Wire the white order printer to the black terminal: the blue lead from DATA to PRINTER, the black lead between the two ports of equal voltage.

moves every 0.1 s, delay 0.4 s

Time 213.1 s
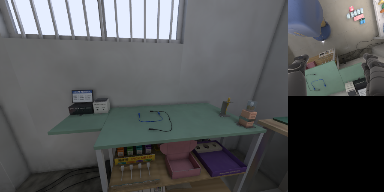C516 R408477297500600501405500530152t500408677i515590678m485590678e520436251

R500499499
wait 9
B500502500
B501509501
B503518502
B504527503
B505535504
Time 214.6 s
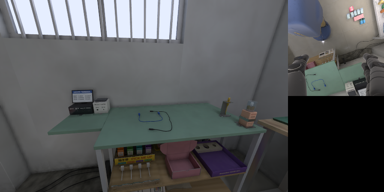C516 R408477297500600501405500530152t500408677i515590678m485590678e520436251

B506543505
B507550506
B507556507
B508562508
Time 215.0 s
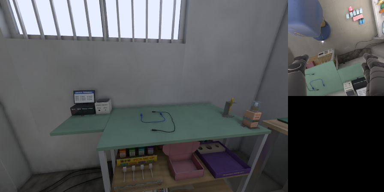C516 R408477297500600501405499530152t500408677i515590678m485590678e517436253

B509566508
R498500499 B509570508
B509573509
B510573509
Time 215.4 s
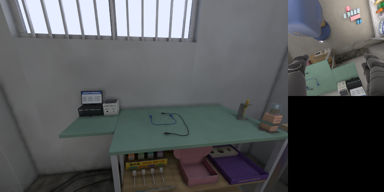C516 R408477297500600501405499530152t500408677i515590678m485590678e517436253

B510572509
B510572509
B509568508
B509564508
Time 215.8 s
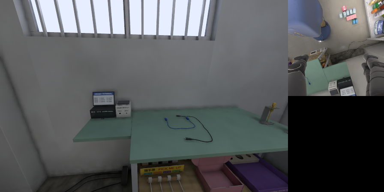C516 R408477297500600501405500530152t500408677i515590678m485590678e517436253

B508559507
B507553506
B506546505
B505538505
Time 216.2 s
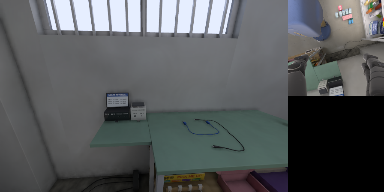C517 R408477297500600501405500530152t500408677i515590678m485590678e518436253

B504530504
B503522503
B502512501
hold
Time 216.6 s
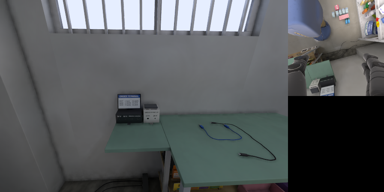C517 R408478297500600501405500530152t500408677i515590678m485590678e520436252

hold
hold
hold
hold
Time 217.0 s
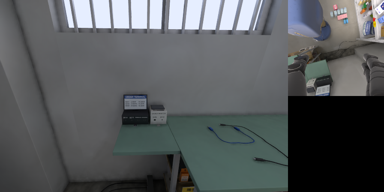C517 R408477297500600501405500530152t500408677i515590678m485590678e521436251

hold
hold
R505499510500506500500t500503500i500497500m500497500
R509499523500514500500t500512500i500489500m500489500
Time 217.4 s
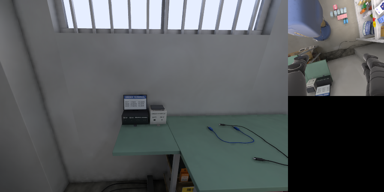C516 R408477297500600501405500530152t500408677i515590678m485590678e520436251

R514499536500523500500i500488500m500488500
R518499543500530500500t500510499i500489499m500489499
R522499548501538500500t500508499i500490499m500490499
R525500550501543499500t500507500i500489500m500489500e503498498
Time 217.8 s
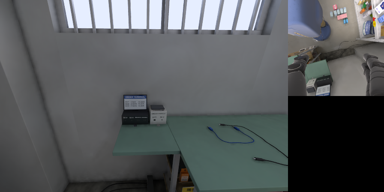C516 R409477300500600501406500535152t500410677i515588678m485588678e521436253

R527501550501544499500t500506500i500488500m500488500e502498497
R529502550501545500500t500506500i500488500m500488500
R532504549502545500500t500507500i500488500m500488500
R535505548502546499500t500508500i500488500m500488500
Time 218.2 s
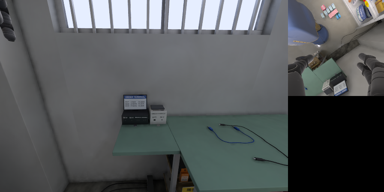C517 R417477318500600500433500574126t500424676i515572678m485572678e523437255

R536506544502545499500t500508500i500488500m500488500
R539507542502545499500t500509500i500488497m500488497
R543510540501545499500t500509500i500488491m500488491
R545511537501546499500t500510500i500487486m500487486
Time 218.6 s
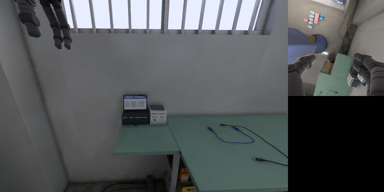C517 R430479340500600499492501600104t500432677i515558678m485558678e525437256

R547513533501546498500t500510500i500488485m500488485
R549514528502545498500t500511495i500489490m500489490
R550517524502545498500t500512490i500490496m500490496
R552518521501546498500t500512485i500494499m500494499
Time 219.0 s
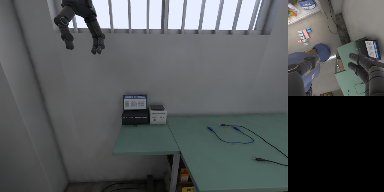C517 R447483357499600498554502584077t500443677i515542672m485542672e528437258

R552520519501545499500t500512486i500495500m500495500
R552521517501544499500t500510491
R552523515501546498500t500507496i500498500m500498500
R551524513500546498500t500506500
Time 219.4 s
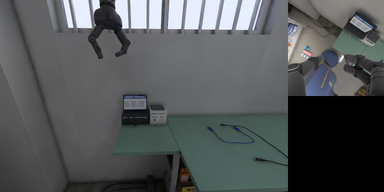C517 R468490369499600499594501533048t500458670i515528660m485528660e533435257

R551525511500545498500t500505500
R551526510500545498500e520503511
R551527510500545498500t500502500e524504514
R550528509500545498500e528505516
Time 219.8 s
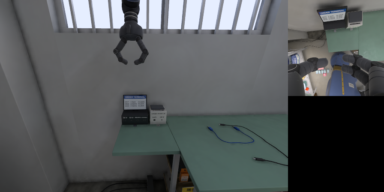C517 R489499377499600499595501469033t500470658i515525660m485525660e541434258

R550529508500545497500e532506516
R550530506500546497500e538509521
R549530506500546498500e550516530
R549530506500545498500e560524537
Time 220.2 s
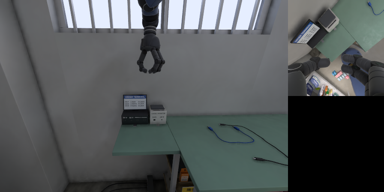C517 R511510382498600499557501418029t500474659i515525660m485525660e553435263

R550531505499545498500e559527533
R549530503499545498500e549522521
R547530502499545498500e544519514
R546530502499545498500e545522513
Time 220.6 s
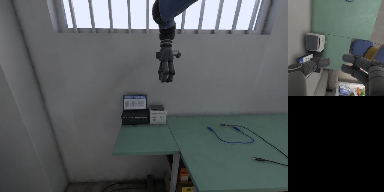C517 R532523385498600501494501400029t500474659i515525660m485525660e576442273

R547532503500544499500e546525513
R549534503500543499500e544526510
R547532502500538499500e533518504
R545531502500532499500e529516503
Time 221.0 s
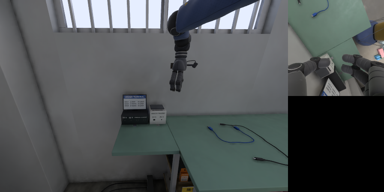C517 R553536386499600500434500425029t500474659i515525660m485525660e597451280

R545533502500523499500e531518504
R548536503500514499500e534522504
R549539503500507500500
R547539503e535529505
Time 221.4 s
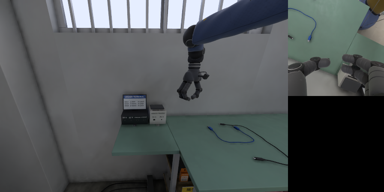C517 R574550388499600500403499474029t500474659i515525660m485525660e613459281

R546541502
R543542502
R537541502
R530538501
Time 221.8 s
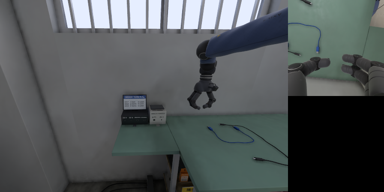C517 R594566389499600500400499493029t500474659i515525660m485525660e627469282

R521532500
R514524500
R506512499
Re506508503
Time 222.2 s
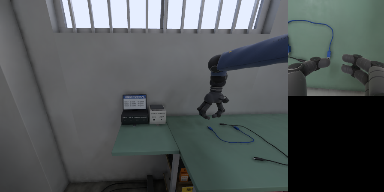C517 R612584390499600500400499493029t500474659i515525660m485525660e638479283

R498498499
hold
hold
hold
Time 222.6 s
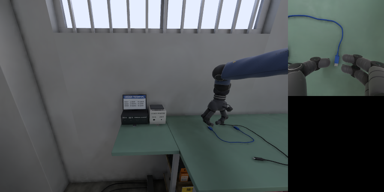C517 R617593390499600500400499493029t500474659i515525660m485525660e642483284

R498498500
R497497500
hold
hold
R499498499
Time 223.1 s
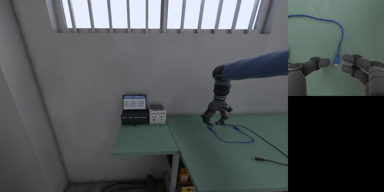C517 R617593391500600500400500493029t500474659i515525660m485525660e642484284

hold
R499501499
R498508499
R498514499
R498517500
R498517500
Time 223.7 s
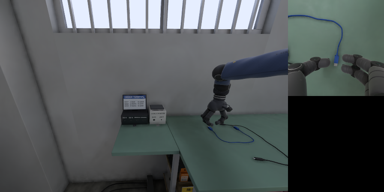C517 R617593391500600500400500493029t500474659i515525660m485525660e642484284

R498514499
R499511499e509515505
R499508499e510517505
R499505499e508514504
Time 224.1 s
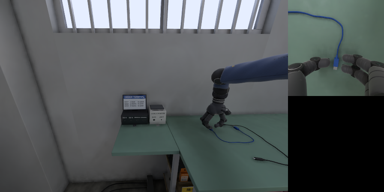C517 R616600391500600500400500493029t500474659i515525660m485525660e644487286

Re504508503
R498499499
hold
hold
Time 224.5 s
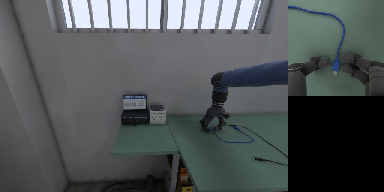C517 R616604391500600500400500493029t500474659i515525660m485525660e647492287

R499499501t500504500i500495500m500495500
R499499502
Rt500504500i500495500m500495500
Rt500503500i500495500m500495500
Rt500503500i500495500m500495500
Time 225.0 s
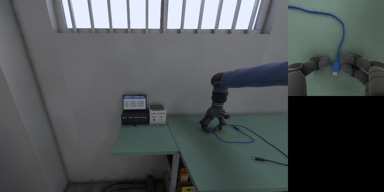C517 R616605391500600500400500493027t500475659i515524660m485524660e647493288

Rt500503500i500495500m500495500
Rt500503500i500495500m500495500
Rt500504500i500495500m500495500
Rt500499500i500495500m500501500
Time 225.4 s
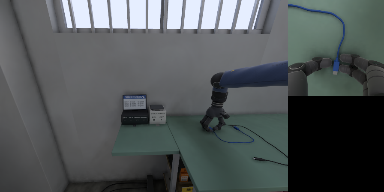C517 R616605391500600500400500493016t500479658i515517660m485517660e647493288

R498497499t500499500i500499500m500499500
R497491499t500508496i500494497m500493497
R494483498t500516491i500488493m500486493
R484476494t500521487i500484490m500482490
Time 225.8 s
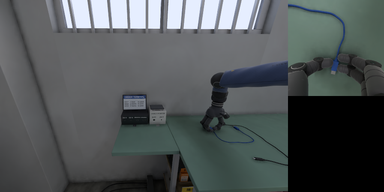C517 R616604391500600500400500493010t500481659i515513661m485514660e647493288

R473473489500500499500t500521487i500484490
R461474485m500482490e489485497
R452476483i500485491e487485499
R447482481e488489501
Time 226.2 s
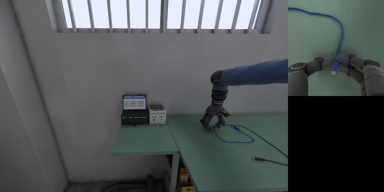C517 R613599390499600500400499493007t500483658i515510659m485513660e646490286

R446486481t500521486i500484491e489492504
R444490482499499501500e487493507
R443491485e484494511
R442495489e481496515
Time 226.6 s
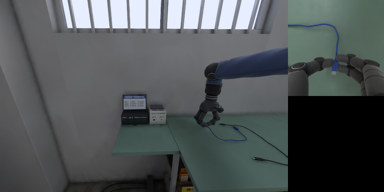C517 R595590384501600501400501493006t500483659i515510659m485513660e641483285

R441498492e478498519
R441501496e476500523
R441504500500499500500e473502527
R441507504e469504530
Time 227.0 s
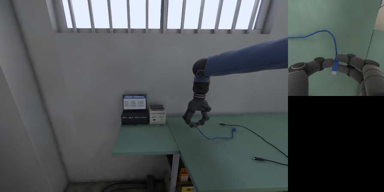C517 R572587378501600500400501492006t500483659i515510659m485513660e634480289

R443509509e467506530
R444511514e464509532
R448511519e463510532
R456510524500499501500e465511529
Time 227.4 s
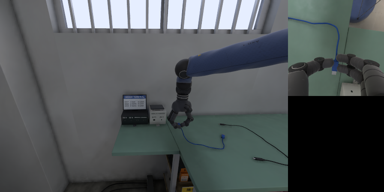C517 R548589378501600500400501491006t500483659i515510659m485513660e622479299

R465508526e468511525
R478506524e477510518
R487503518e485507512
R494501509
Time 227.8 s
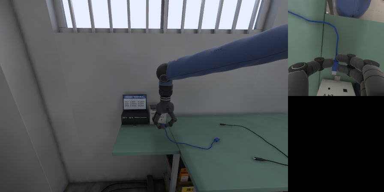C517 R527594386501600499400501490006t500483659i515510659m485513660e605482312

hold
R499499500
hold
R498499501
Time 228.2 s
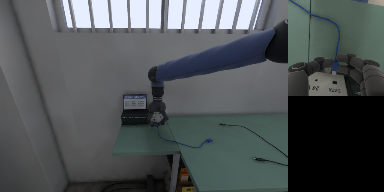C517 R521596393500600499400500490006t500483659i515510659m485513660e597484317

R496500507
R495500513500501500500
R495500513
R498499510
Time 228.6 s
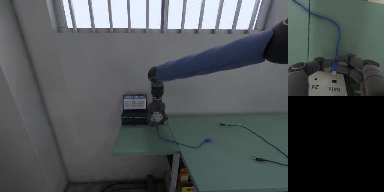C517 R520596394500600500400500490006t500483659i515510659m485513660e597484318

R499498506501500500500
R499498505
R498499504
R498500504
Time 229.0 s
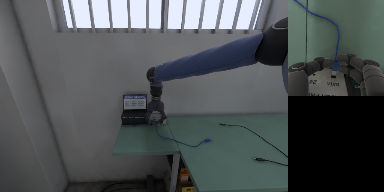C517 R519596399500600499400500491006t500483659i515510659m485513660e594486320

R499499504
R499498505
hold
hold
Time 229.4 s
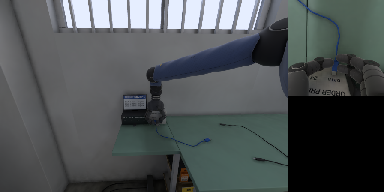C517 R519596401500600500400500491006t500483659i515510659m485513660e593486321

hold
R499498503
R499498505
R499498507
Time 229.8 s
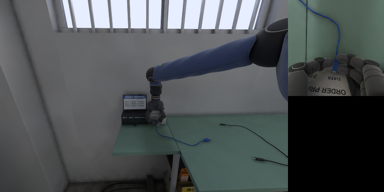C517 R519596402500600500400500491006t500483659i515510659m485513661e592486321

R499498508
R499498509
R499499508t500521486m500480489
R499498507
R500498506
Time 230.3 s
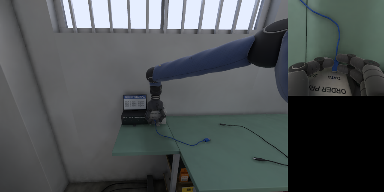C517 R519596403500600500400500491006t500483659i515510659m485513661e591487322

R500499502
R500499498
hold
R499498498
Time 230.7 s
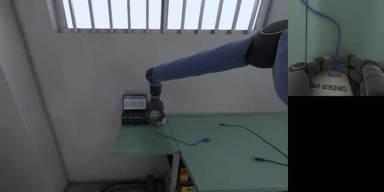C516 R519596405500600500400500491006t500483659i515510659m485513661e591487323

Re497499500
hold
hold
R499499499
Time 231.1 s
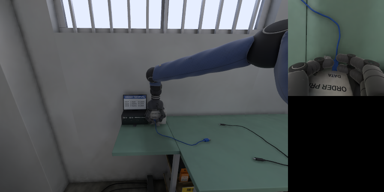C517 R519596404500600500400500491006t500483659i515510659m485513661e591487322

R500499500t500515490i500491494m500487492
Rt500502497i500504499m500501497
Rt500492501i500514501m500510499
Rt500490501i500515501m500511499
R498497499t500489502i500513502m500511500
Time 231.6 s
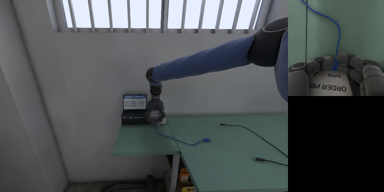C517 R519596404500600500400500491006t500483659i515510659m485513661e591486321

R498490495t500495499i500505500m500505500
R499483489t500499499i500501500m500501500
R501477479t500501499
R503477470500502500500
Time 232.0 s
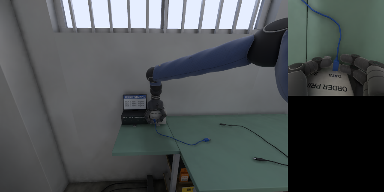C517 R519596404500600500400500491027t500474660i515524660m485524660e591486321

R512483467500508500500e523490483
R523489470499515500500e526487478
R535493474499522500500e529487475
R543494476499527500500e537494476
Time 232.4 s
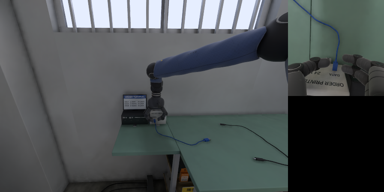C517 R520588396500600501400500492029t500474658i515525660m485525660e596481316

R548495478499529500500e543503478
R548497481499528500500e541506479
R548498482499528499500e533497473
R549499482499529499500e531495471
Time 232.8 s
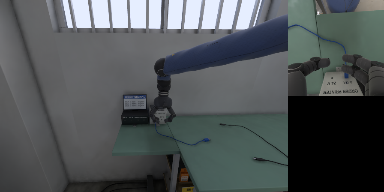C517 R534585385500600501402500521029t500474658i515525660m485525660e609476305

R549500482500529499500e535502473
R550503484500529500500e538511476
R550505485499529500500
R548507485499528499500
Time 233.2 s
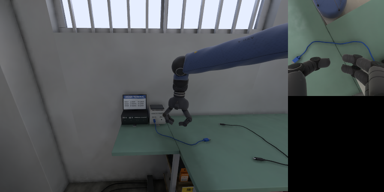C517 R554584377500600500419499559029t500474658i515525660m485525660e625476293

R543510486500525499500e531515482
R536513487500521499500e526514484
R527513489500513499500
R519512493500506499500
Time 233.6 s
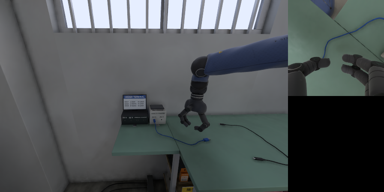C517 R575587371499600500450499587029t500474658i515525660m485525660e640481283

R510506496
hold
hold
hold
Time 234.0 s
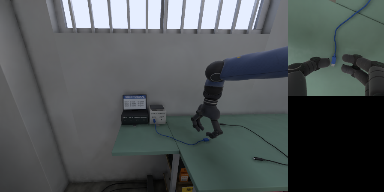C517 R588592367499600501470499595029t500474658i515525660m485525660e650486277

R499506500500501500500
R498514500500502500500
R498518500499502500500
R498517499e501508508
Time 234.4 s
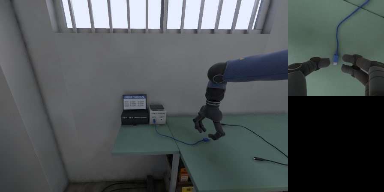C517 R589593366500600501470499595029t500474658i515525660m485525660e650486277

R498515499500501499500
R498512499
R498509500
R499505500
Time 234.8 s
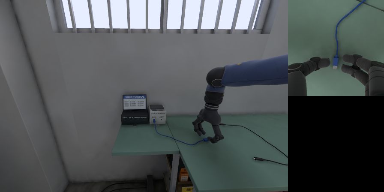C517 R589600366500600499472500596029t500474658i515525660m485525660e651490279

R499502499
hold
hold
hold
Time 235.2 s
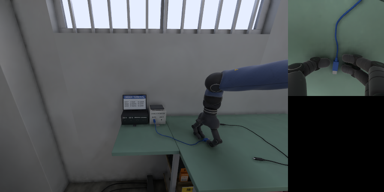C517 R588605366500600500473500596029t500474658i515525660m485525660e651492281

R500500500t500505500i500495500m500495500
hold
R500500500500500500500
Rt500503500i500496500m500496500
Ri500496501m500496501
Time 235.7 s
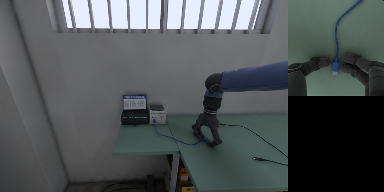C517 R589605367500600500473500596027t500475658i515524660m485524660e652492281

Rt500503501i500496501m500496501
Rt500503501i500496501m500496501
Rt500504500i500495500m500495500
Rt500504500i500495500m500495500
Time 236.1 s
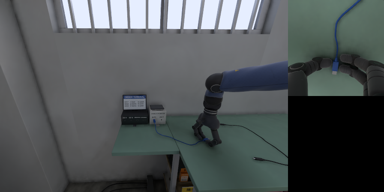C517 R589605367500600500473500596016t500479658i515518659m485518659e652492281

R499499499t500499500i500495500m500501500
R498493499500499500500t500504497i500497498m500497498
R495486500500498500500t500512493i500490495m500490495
R486478501500494500500t500520488i500485491m500483491
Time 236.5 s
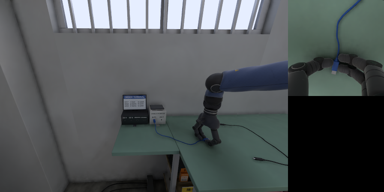C517 R589605367500600500473500596009t500482659i515514660m485515660e652492281

R475474502500490500500t500520487i500484490m500482490e483484505
R463475504500486500500t500520487e475481511
R454477505500482500500t500520487e471482516
R449482506500480500500i500485491m500482490e469485520
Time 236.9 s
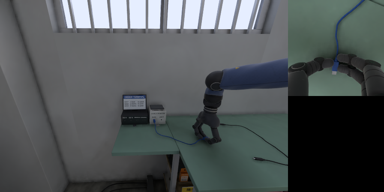C517 R586600367500600500469500595007t500484658i515511660m485514660e650490281

R447486506500479500500e467487521
R447489506500479500500e466490522
R446490506500479501500e465491522
R445493507500479501500e464492522
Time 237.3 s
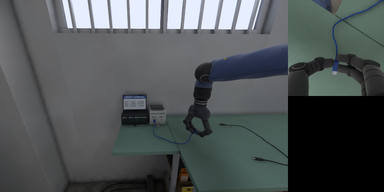C517 R569591369500600500447500585006t500484658i515511659m485514660e638481287

R445495508500479501500e463494523
R445498508500479501500e462496523
R445500508500479501500e461498523
R445504508500479500500e460500523
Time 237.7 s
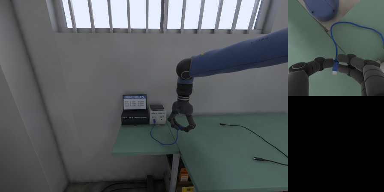C517 R547587372501600500424501564006t500484658i515511659m485514660e622476296

R446506509500480501500e459501522
R446508510500479501500
R448509513501479501500
R450510517501480501500e456506521
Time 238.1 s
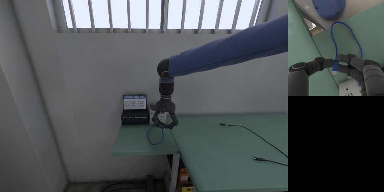C517 R524588376501600499408501538006t500484658i515511659m485514660e605474305

R454510521501481501500e454506519
R460509524501484501500e457508517
R470507525501489500500
R481505523501494500500
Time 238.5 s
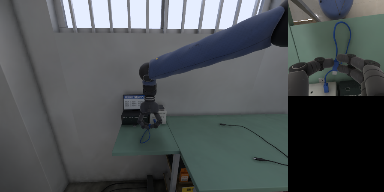C517 R503592382501600499400501509006t500484658i515511659m485514660e586475314

R489503517
R495501509
R499499503501500501500
hold
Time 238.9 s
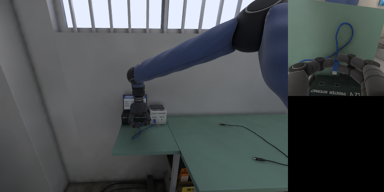C517 R490596392501600499400501491006t500484658i515511659m485514660e570477319

hold
R499499499
hold
R499500499
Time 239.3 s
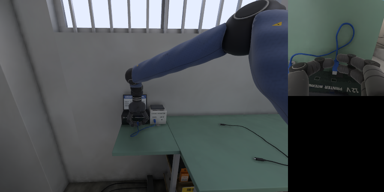C517 R489596394500600500400500491006t500484658i515511659m485514660e569479321

R500500499
hold
hold
hold
R498498504
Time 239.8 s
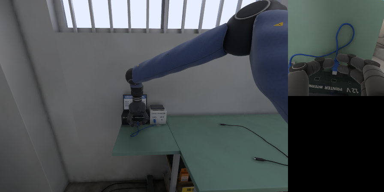C517 R489596394500600500400500491006t500484658i515511659m485514660e569479321

R497498509
R497499510
R498499508
R499499506
R499499505
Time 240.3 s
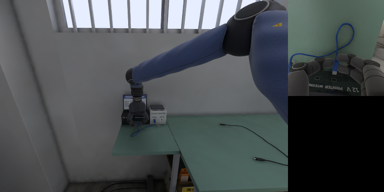C517 R489596396500600500400500491006t500484658i515511659m485514660e568479321

R499499504
R499499504
R499499504
R499499504
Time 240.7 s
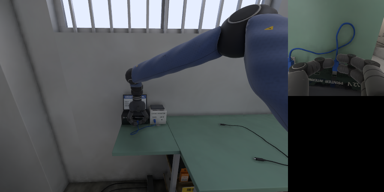C517 R488596399500600500400500491006t500484658i515511659m485514660e566480322

hold
hold
hold
R499499504
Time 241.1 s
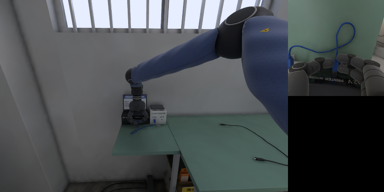C517 R488596401500600500400500491006t500484658i515511659m485514660e565481323

R499499506
R499499507
R499499507
R499499508
R499499507
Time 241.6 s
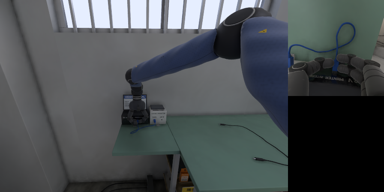C517 R488596402500600500400500491006t500484658i515510659m485514660e564481323

R499499506
R499499505
R500499502
R500499498e499498499
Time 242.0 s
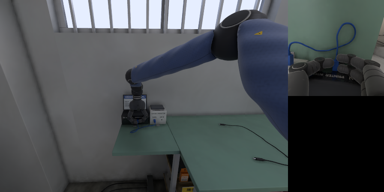C517 R488596404500600500400500491006t500484658i515510659m485514660e563482324

R500499497
hold
hold
R499499499t500518488i500487493m500484491
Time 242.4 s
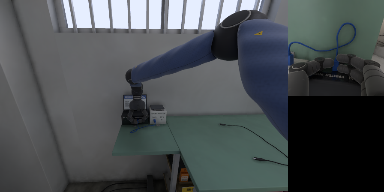C517 R488596403500600500400500491006t500484658i515510659m485514660e563481323

Rt500507495i500498498m500494496
Rt500495499i500510501m500506499
Rt500490500i500514501m500510500
Rt500489501i500515502m500511500
R499497499i500508501m500507501
R499490495t500498500m500502500
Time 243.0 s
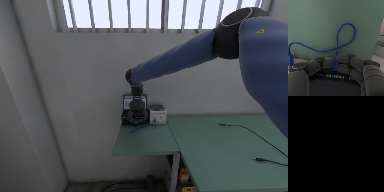C517 R488596403500600500400500491007t500484658i515511658m485515660e563481323

R500481488
R503477476t500501500
R509477467500498500500i500499500
R524483464499493500500e531481480
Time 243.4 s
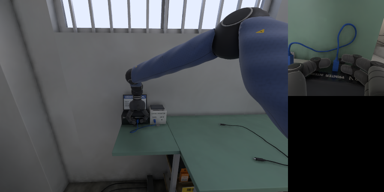C517 R488596403500600500400500491030t500473659i515525660m485525660e564480322

R539489467499489500500e539482477
R548494472499487500500e544486476
R552496475499486500500e544489476
R552497477499485500500e543490475
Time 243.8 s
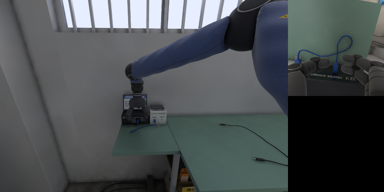C517 R491588393500600501401500489029t500474659i515525660m485525660e573472315

R552496478499485500500e540490474
R552497479499485499500e538492474
R552497480499485499500e537493473
R551498480499485500500e535494472
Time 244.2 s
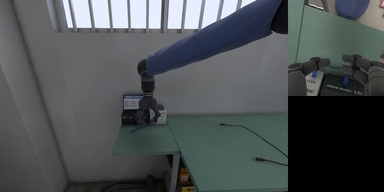C517 R511585381500600500405500470028t500474659i515524660m485525660e591466304

R551498480500485500500e534494470
R552498480500485499500e533496469
R552498481500485499500e533499471
R552499481499485499500e542510475
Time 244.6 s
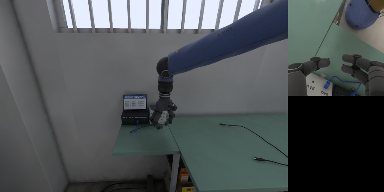C517 R533585373500600500414500450028t500474659i515524660m485525660e608463291

R552499480499486499500e545515477
R552500480499486499500e548521477
R552500480500485499500e543517474
R552501480500485499500e542520474
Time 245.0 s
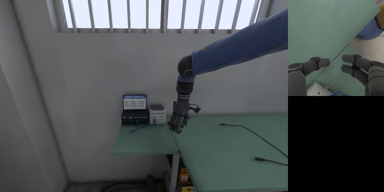C517 R555584365500600500427500432028t500474659i515524660m485525660e624463278

R552500480500485499500e540521473
R551502481499485499500
R552502481499485499500
R551503480500485499500e524511467
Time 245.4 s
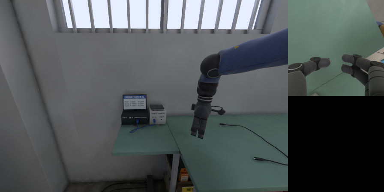C517 R578585356499600500443500418028t500474659i515524660m485525660e643471266

R552504480500486499500e523511466
R551505481500486499500e521512468
R551507481500486499500e521514470
R548509482500488499500e519515473
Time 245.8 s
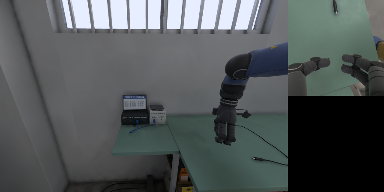C517 R600586348499600500463500407028t500474659i515524660m485525660e656478252

R544510484500491499500
R534509487500495498500
R525507490
R512502495
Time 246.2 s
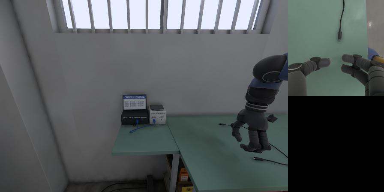C516 R622590340499600500483500402028t500474659i515524660m485525660e665484238

R504500498
hold
hold
hold
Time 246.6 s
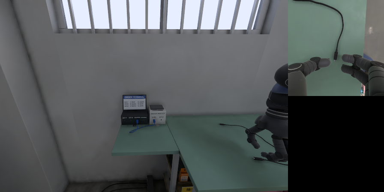C516 R635594335499600500489500401028t500474659i515524660m485525660e669488232

hold
R499497500
hold
hold
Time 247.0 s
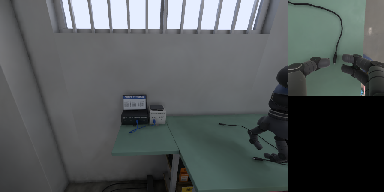C516 R636594335500600500489500401028t500474659i515524660m485525660e669488232

hold
R498506500
R498514500500501500500
R498519500e504509506
R499518500500502500500
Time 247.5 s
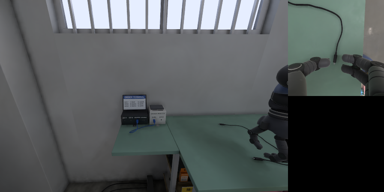C516 R636593335500600500489500401028t500474659i515524660m485525660e669488232

R498515500
R498512500e510517504
R498509500e511519504
R499507499e510517502
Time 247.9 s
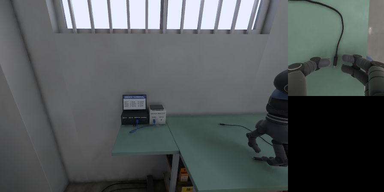C516 R635601335500600500487500401028t500474659i515524660m485525660e670490234

R499503499e506510501
hold
Ri500501501m500500501
hold
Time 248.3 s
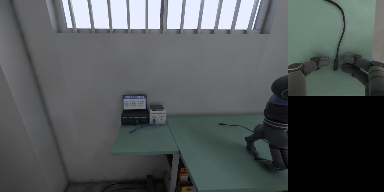C516 R635605336500600500487500401028t500474658i515524660m485525660e673496236

Rt500503501i500497501m500497501
R499500499t500504501i500496501m500496501
Rm500495500
R499500499t500504500i500495500m500495500
Ri500495500m500495500
Rt500503500i500495500m500495500
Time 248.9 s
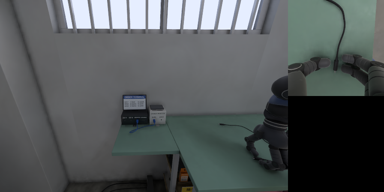C516 R635605336500600500487500401024t500476658i515522660m485522660e674497236

Rt500503500i500495500m500495500
Rt500503500i500495500m500495500
Rt500503500i500496500m500496500
Rt500504501i500496501m500496501
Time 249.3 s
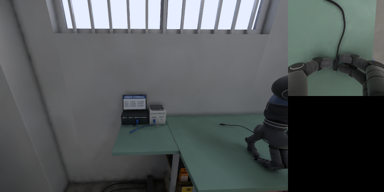C516 R635605335500600500487500401014t500480658i515516660m485517660e674497236

Rt500499501i500496501m500499501
Rt500502499i500498499m500498499
R499499500t500512494i500491495m500490495
R497493501t500519488i500485491m500484491
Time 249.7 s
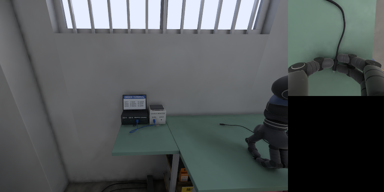C516 R635605335500600500487500401006t500483658i515512660m485512660e674496236

R492486502500501500500t500520487i500484490m500483490
R482479505500504500500i500484490
R471477508500506500500t500519487m500483490
R460479512500508499500i500484490e483482521
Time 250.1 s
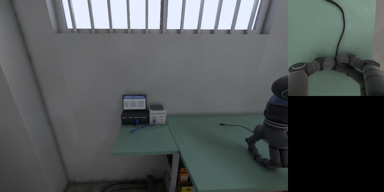C516 R635604336500600500487500401003t500485658i515510659m485511660e673496236

R453482514500510500500e480481527
R449485516500512500500e479483530
R448487516500513500500e479486532
R447490516500512500500e478489533
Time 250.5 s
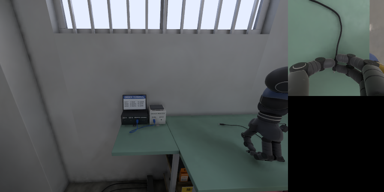C516 R624596339501600500479500402002t500486658i515509659m485510660e668490241

R447490516500512501500e478490533
R446491516500512501500e476491534
R447492517500512501500e475492534
R447494516500512500500e474494535
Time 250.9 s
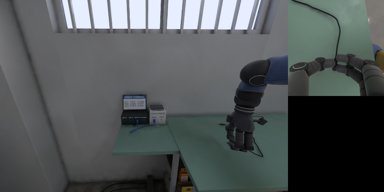C517 R603591346502600500462500407002t500486658i515509659m485510660e658482255

R447495515500513500500e474496535
R446495515500513500500e472497534
R445495515500512501500e471497533
R445496515500512501500e470498533
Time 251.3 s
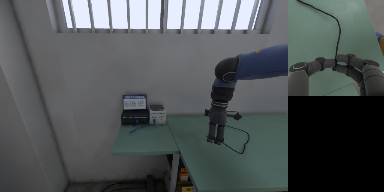C517 R581588353502600499447500415002t500486658i515509659m485510660e647477270

R446497514500512500500e469500533
R446499514500512500500e468502533
R445499513501512500500e467502531
R445500512501512501500e467503530
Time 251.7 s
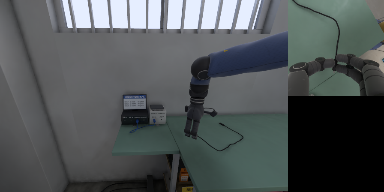C517 R559587360501600498432500427001t500486658i515509659m485510660e633475284

R445501512500512501500e465505531
R445501512500512500500e463506530
R444503511500512500500e461508530
R445504510500512500500e462509528
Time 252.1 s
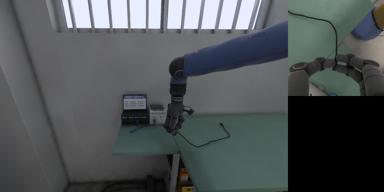C517 R536587365502600498420500440001t500486658i515509659m485510660e618474297

R445504510500513501500e461510526
R445505511500513501500
R445505512501512500500
R445505514501512500500
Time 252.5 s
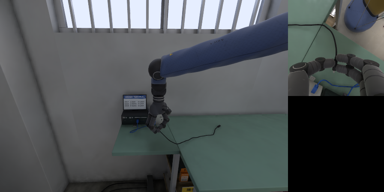C517 R514589370502600497411500455002t500486658i515509659m485510660e600476310

R447506515500512500500e455513521
R448506518500512500500e453513519
R450507520501511500500e453515518
R457507523501509501500e457516515
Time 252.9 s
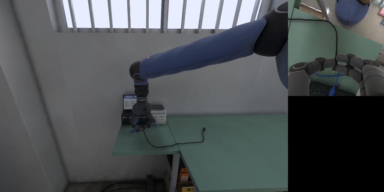C517 R492591376501600497404500472002t500486658i515509659m485510660e582481320

R467506523501506501500
R479504520501504500500
R487503515
R494501509
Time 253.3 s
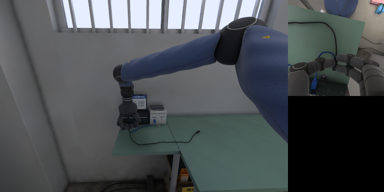C517 R471594384501600496401500487002t500486658i515509659m485510660e562486327

hold
hold
hold
hold
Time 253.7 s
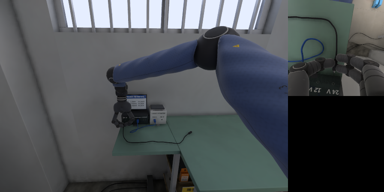C517 R465596391501600496400500491002t500486658i515509659m485510660e553489329

hold
R500500499
R501500499
hold
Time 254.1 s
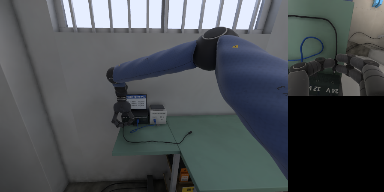C517 R465596391500600497400500491002t500486658i515509659m485510660e553489329

hold
hold
R498498504
R497498509
R497499512
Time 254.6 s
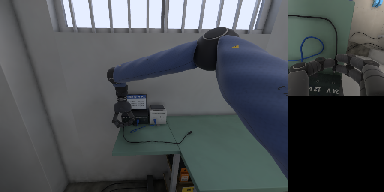C517 R465596391500600497400500491002t500486658i515509659m485510660e554489329

R498499511
R499499510
R500499508
R500499506
R499499505
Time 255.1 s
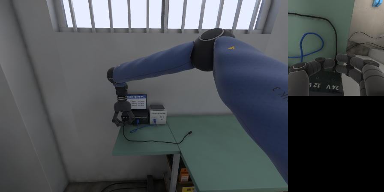C517 R465596395500600497400500491002t500486658i515509659m485510660e550490330

R499499504
R500498504
R500498505
R499499505
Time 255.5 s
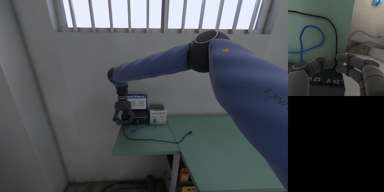C517 R465596399500600496400500491002t500486658i515509659m485510660e548491330

R499499504
hold
hold
hold
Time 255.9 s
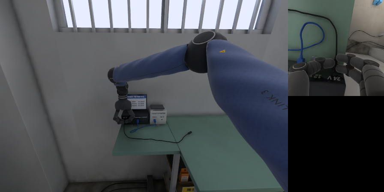C517 R465596401500600497400500491002t500486658i515509659m485510660e547492330

R500499503
R499499505
R499499507
R500499508
Rt500520486i500483490m500483490
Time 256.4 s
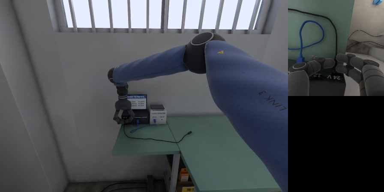C517 R464596402500600497400500491002t500486658i515509659m485510660e546492331

R500498503
R500498499
R500499496
R500499495
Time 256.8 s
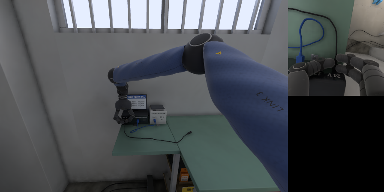C517 R464596403500600497400500491001t500486658i515509659m485510660e545492331

hold
hold
hold
Rt500518488i500486491m500485491
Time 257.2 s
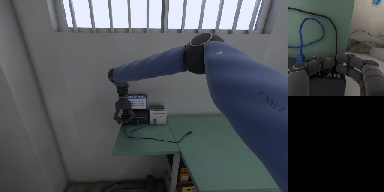C517 R465596402500600497400500491001t500486658i515509660m485510660e546492330

R500499498t500507494i500498496m500497496
Rt500494500i500511500m500510500
Rt500488502i500516501m500514501
Rt500486503i500516502m500515501
R499497498t500492501i500509501m500509501
R499490495t500498499i500503500m500503500e501493496
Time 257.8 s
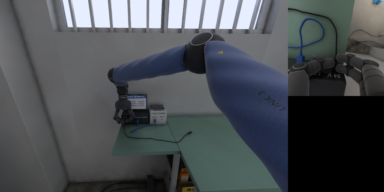C517 R465596402500600497400500491002t500485658i515510659m485511659e546492330

R500481489e501481488
R504476477500501500500i500499500e509473482
R509477466500503500500e522476484
R526482466500507500500e542484489
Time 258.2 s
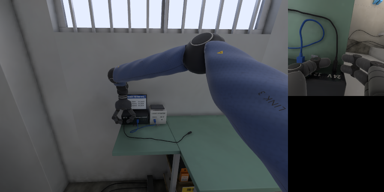C517 R464595402500600497400500491030t500473660i515525660m485525660e546491330

R542489471500512501500e555492493
R553494477499515501500
R554496481499516500500e555493488
R555497484499516499500e548487482
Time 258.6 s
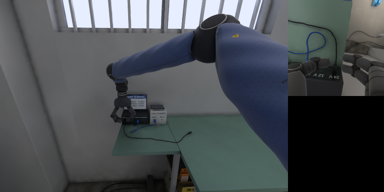C517 R467587392500600498400500493029t500474659i515525660m485525660e556481323

R554497486500516499500e548491482
R555497488500516500500e550499485
R557499491499517499500e550504486
R556500493499516499500e546505486
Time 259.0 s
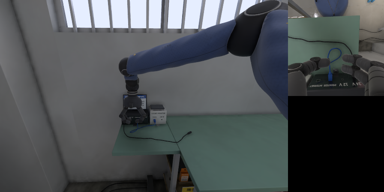C517 R488585383499600498401499515029t500474659i515524660m485525660e579476317

R554500496500516499500e543506485
R555500498500516499500e542506485
R555502501500516499500e533499481
R555503505500516499500e525493478
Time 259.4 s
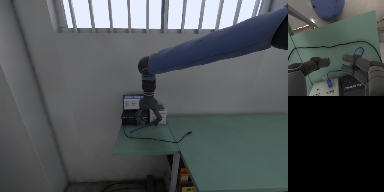C517 R511584378499600499407499538029t500474659i515524660m485525660e600477310

R553504506500516499500e524499482
R554505507500516499500e528507487
R553509507500516499500e529512490
R550511505500514499500e527513491
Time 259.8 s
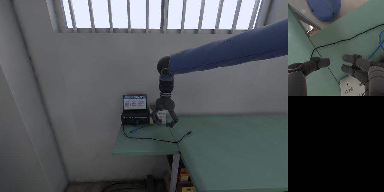C517 R535585378498600499419499558029t500474659i515524660m485525660e615476301

R545512503501511498500e525513492
R535511501501507498500e520511494
R525510500e514508496
R512506499500501499500
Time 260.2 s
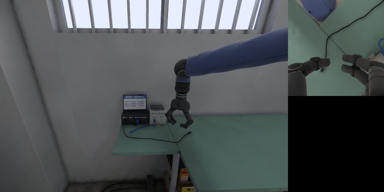C517 R558589381498600499434500575029t500474659i515524660m485525660e627480296

hold
R499499499
hold
hold
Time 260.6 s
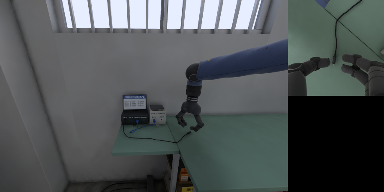C517 R572594382500600500441500581029t500474659i515524660m485525660e633483293

hold
R498498500
hold
hold
hold
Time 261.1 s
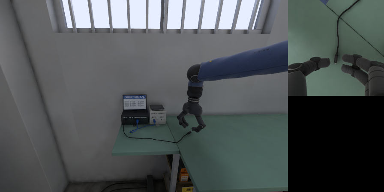C517 R572594382500600500441500581029t500474659i515524660m485525660e633483293

R499506500500501500500
R499514500500502500500
R499519500500502500500
R499517499500502500500
R499514498
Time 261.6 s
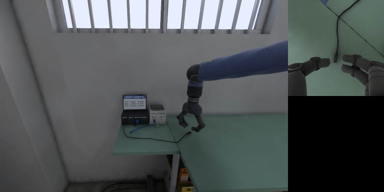C517 R572594382500600500441500581029t500474659i515524660m485525660e633483294

R499512499e503507504
R499509500e501505503
R499506500
hold
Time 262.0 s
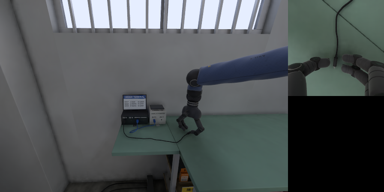C517 R572602382500600499444500583029t500474659i515524660m485525660e635488296

R499502499
hold
Ri500501501
Rt500504500i500497501m500497501
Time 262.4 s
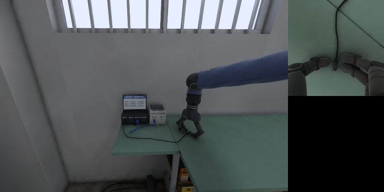C517 R572605382500600500444500583028t500474658i515524660m485524659e635489297

R499501498i500496501m500496501
R500500498t500504500i500495500
Rt500503500i500495500m500496500
Rt500503500i500495500m500496500
Ri500496500m500496500
Rt500503501i500496501m500496501
Rt500503501i500496501m500496501
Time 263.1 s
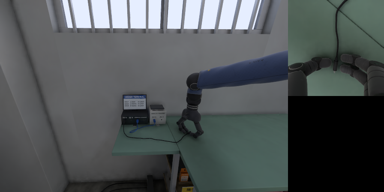C517 R572605382500600500444500583020t500478658i515520660m485521660e636489297

Rt500504501i500496501m500496501
Rt500504500i500495500m500495500
Rt500504500i500495500m500495500
Rt500500499i500499500m500499500
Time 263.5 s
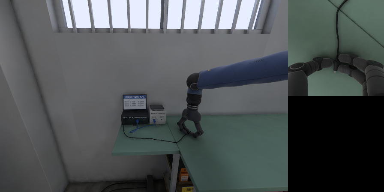C517 R572605382500600500444500583012t500481658i515515660m485516660e635489297

R499500499t500508496i500494497m500494497
R497493499t500516490i500487492m500488493
R495485499501498500500t500521486i500483489m500483490
R489479498502491501500i500483490
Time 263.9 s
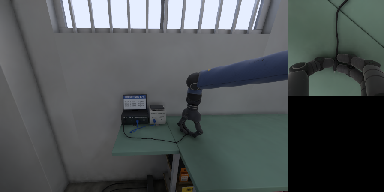C517 R572605382500600500444500583005t500484659i515511660m485512660e635489297

R482478497502484502500t500518488i500484491m500484491e495488494
R471481497502475503500t500519488m500484491e491488497
R460484498503467505500t500519487i500483490e490491501
R452490499503461506500t500520487m500483490e489496506
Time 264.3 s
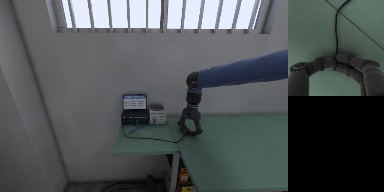C517 R571601382500600501442499581002t500486658i515510659m485511659e635486295

R449494501502459507500e485499512
R452499506501461507500e481502517
R458500512500466507500e479503520
R468502517500474506500e479505521
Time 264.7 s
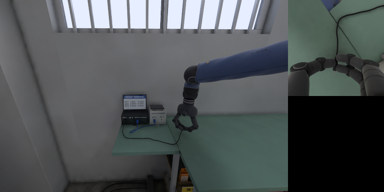C517 R558594381494600503415493552002t500486658i515509660m485511660e630482295

R476503519500483504500
R485503518500492502500
R489502516
R494501509
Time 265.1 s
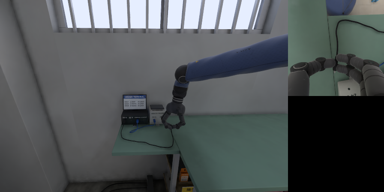C517 R539594385485599498401485502001t500487658i515510660m485511660e620481303

R497500502501500500500
hold
hold
R499498507
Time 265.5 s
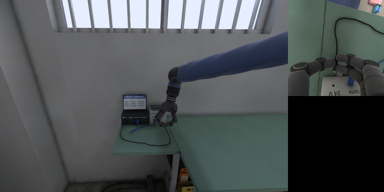C517 R533595392483598496402482491001t500487658i515510660m485511660e615483308

R499498514500501500500
R498499516
R498499513
R498499510
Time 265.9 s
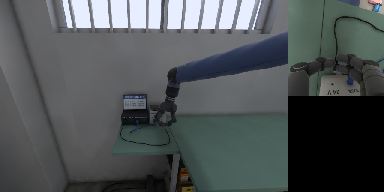C517 R533595392483598497402482491001t500487658i515510660m485511660e614483308

R499498509
R499499507
R499499505
R498499504
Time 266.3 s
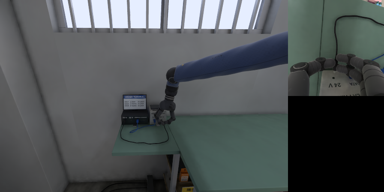C517 R533595398482598496402482492001t500487658i515510660m485511660e611484311

R498499504e494500503
R498499505
R499499506
hold
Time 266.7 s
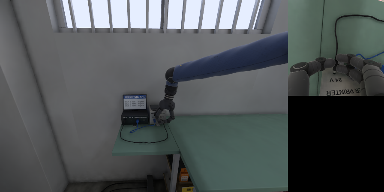C517 R533595402482598497402482492001t500487658i515510660m485511660e610485312

hold
hold
R499499499
R499499490
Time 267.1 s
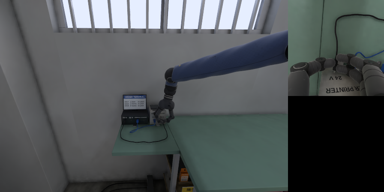C517 R533595403483598496402482492001t500487658i515510660m485511660e608484313

R499499483
R499498480
R500498479
R500499481
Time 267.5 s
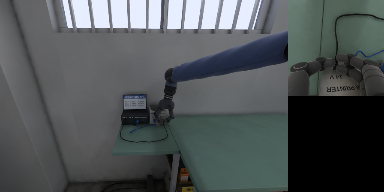C517 R533596403483598497402482492001t500487659i515510660m485511660e609484312

R499499487
hold
hold
hold
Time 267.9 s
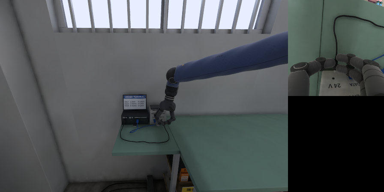C517 R533596395483598497402482492001t500487659i515509660m485511660e615484308

R499499507
R499499515e489502508
R499499517e487502509
R498499513e490502508
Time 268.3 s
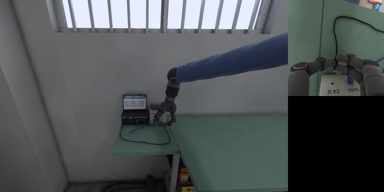C517 R533596393483598497402482492001t500487659i515509660m485511660e615484308

R499499510
R499499508
R499499506
R498499505
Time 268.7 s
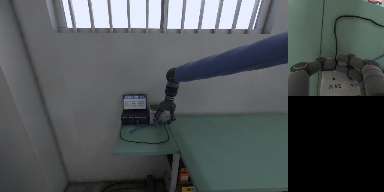C517 R533596398483598496402482492001t500487659i515509660m485511660e611484311

R498499505
R499499504
R499499506
R499499507
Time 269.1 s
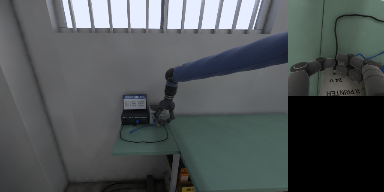C517 R533596402482598497402482492001t500487659i515509660m485511660e609484312

R499499506
hold
hold
R499499506
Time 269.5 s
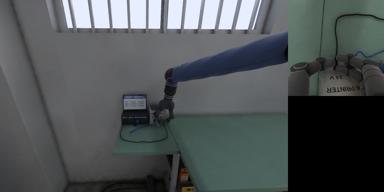C517 R533596404483598497402482492001t500487659i515510660m485511660e608485314

R499498508
R499499508
R499499509
hold
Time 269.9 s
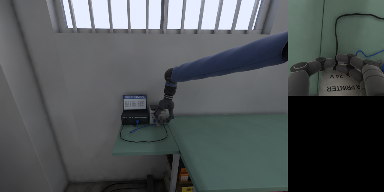C517 R533596405483598497402482491001t500487659i515510660m485511660e608485314

R499498508
R499498504
R499498500
hold
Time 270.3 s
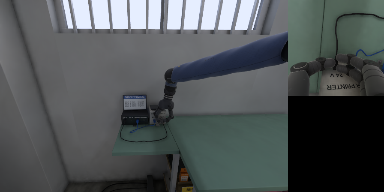C516 R533596406483598498402482490001t500487659i515510660m485511660e608486315

R499498500
hold
hold
Rt500517488i500485491m500485491
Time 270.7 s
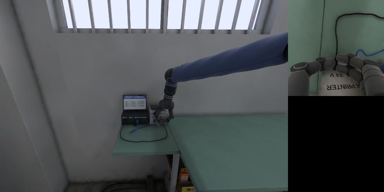C517 R533596405482598498402482490001t500487659i515510660m485511660e608485313

R499498502t500504495i500499496m500499496
Rt500488499i500515499m500514499
Rt500481502m500519501
Rt500479503i500521501m500520501
R498497501t500489502i500512501m500517501
R499491498m500513501
R501483493t500501500
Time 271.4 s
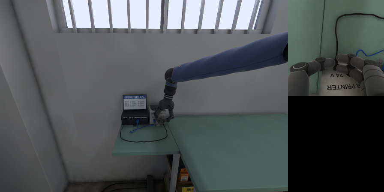C517 R533596405482598498402482490011t500482657i515516658m485516658e608485314

R503478483499501499500t500502499e502486487
R503475474499501498500m500497500
R501469471500501494500m500494500
R499464473501500491500m500494500
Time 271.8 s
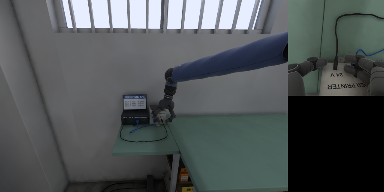C517 R533594404482598497402482491044t500466660i515531660m485535660e608484312

R496462480501500490500m500496500
R495464487501500491500e471471485
R495470493501500493500e472477488
R497477496500499495500e479484492
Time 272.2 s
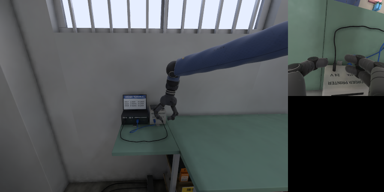C517 R535583394488599498401487492041t500468659i515531660m485533660e607473303

R498488498e488493498
R499495500500500499500
hold
hold
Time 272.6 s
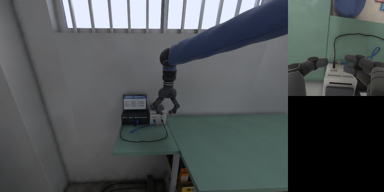C517 R534569390498600500400498492040t500468659i515531660m485531660e598463297

hold
hold
hold
R499499499
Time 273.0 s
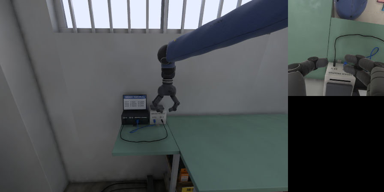C517 R534568390500600500400500492040t500468659i515531660m485531660e597462297

hold
hold
hold
hold
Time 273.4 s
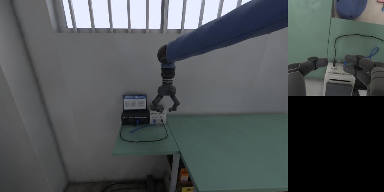C517 R534568390500600500400500492040t500468659i515531660m485531660e597462297

hold
hold
hold
hold
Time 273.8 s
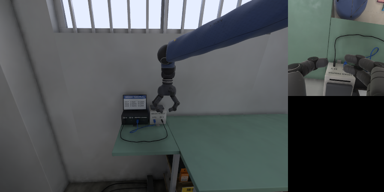C517 R534568390500600500400500492040t500468659i515531660m485531660e597462297

done
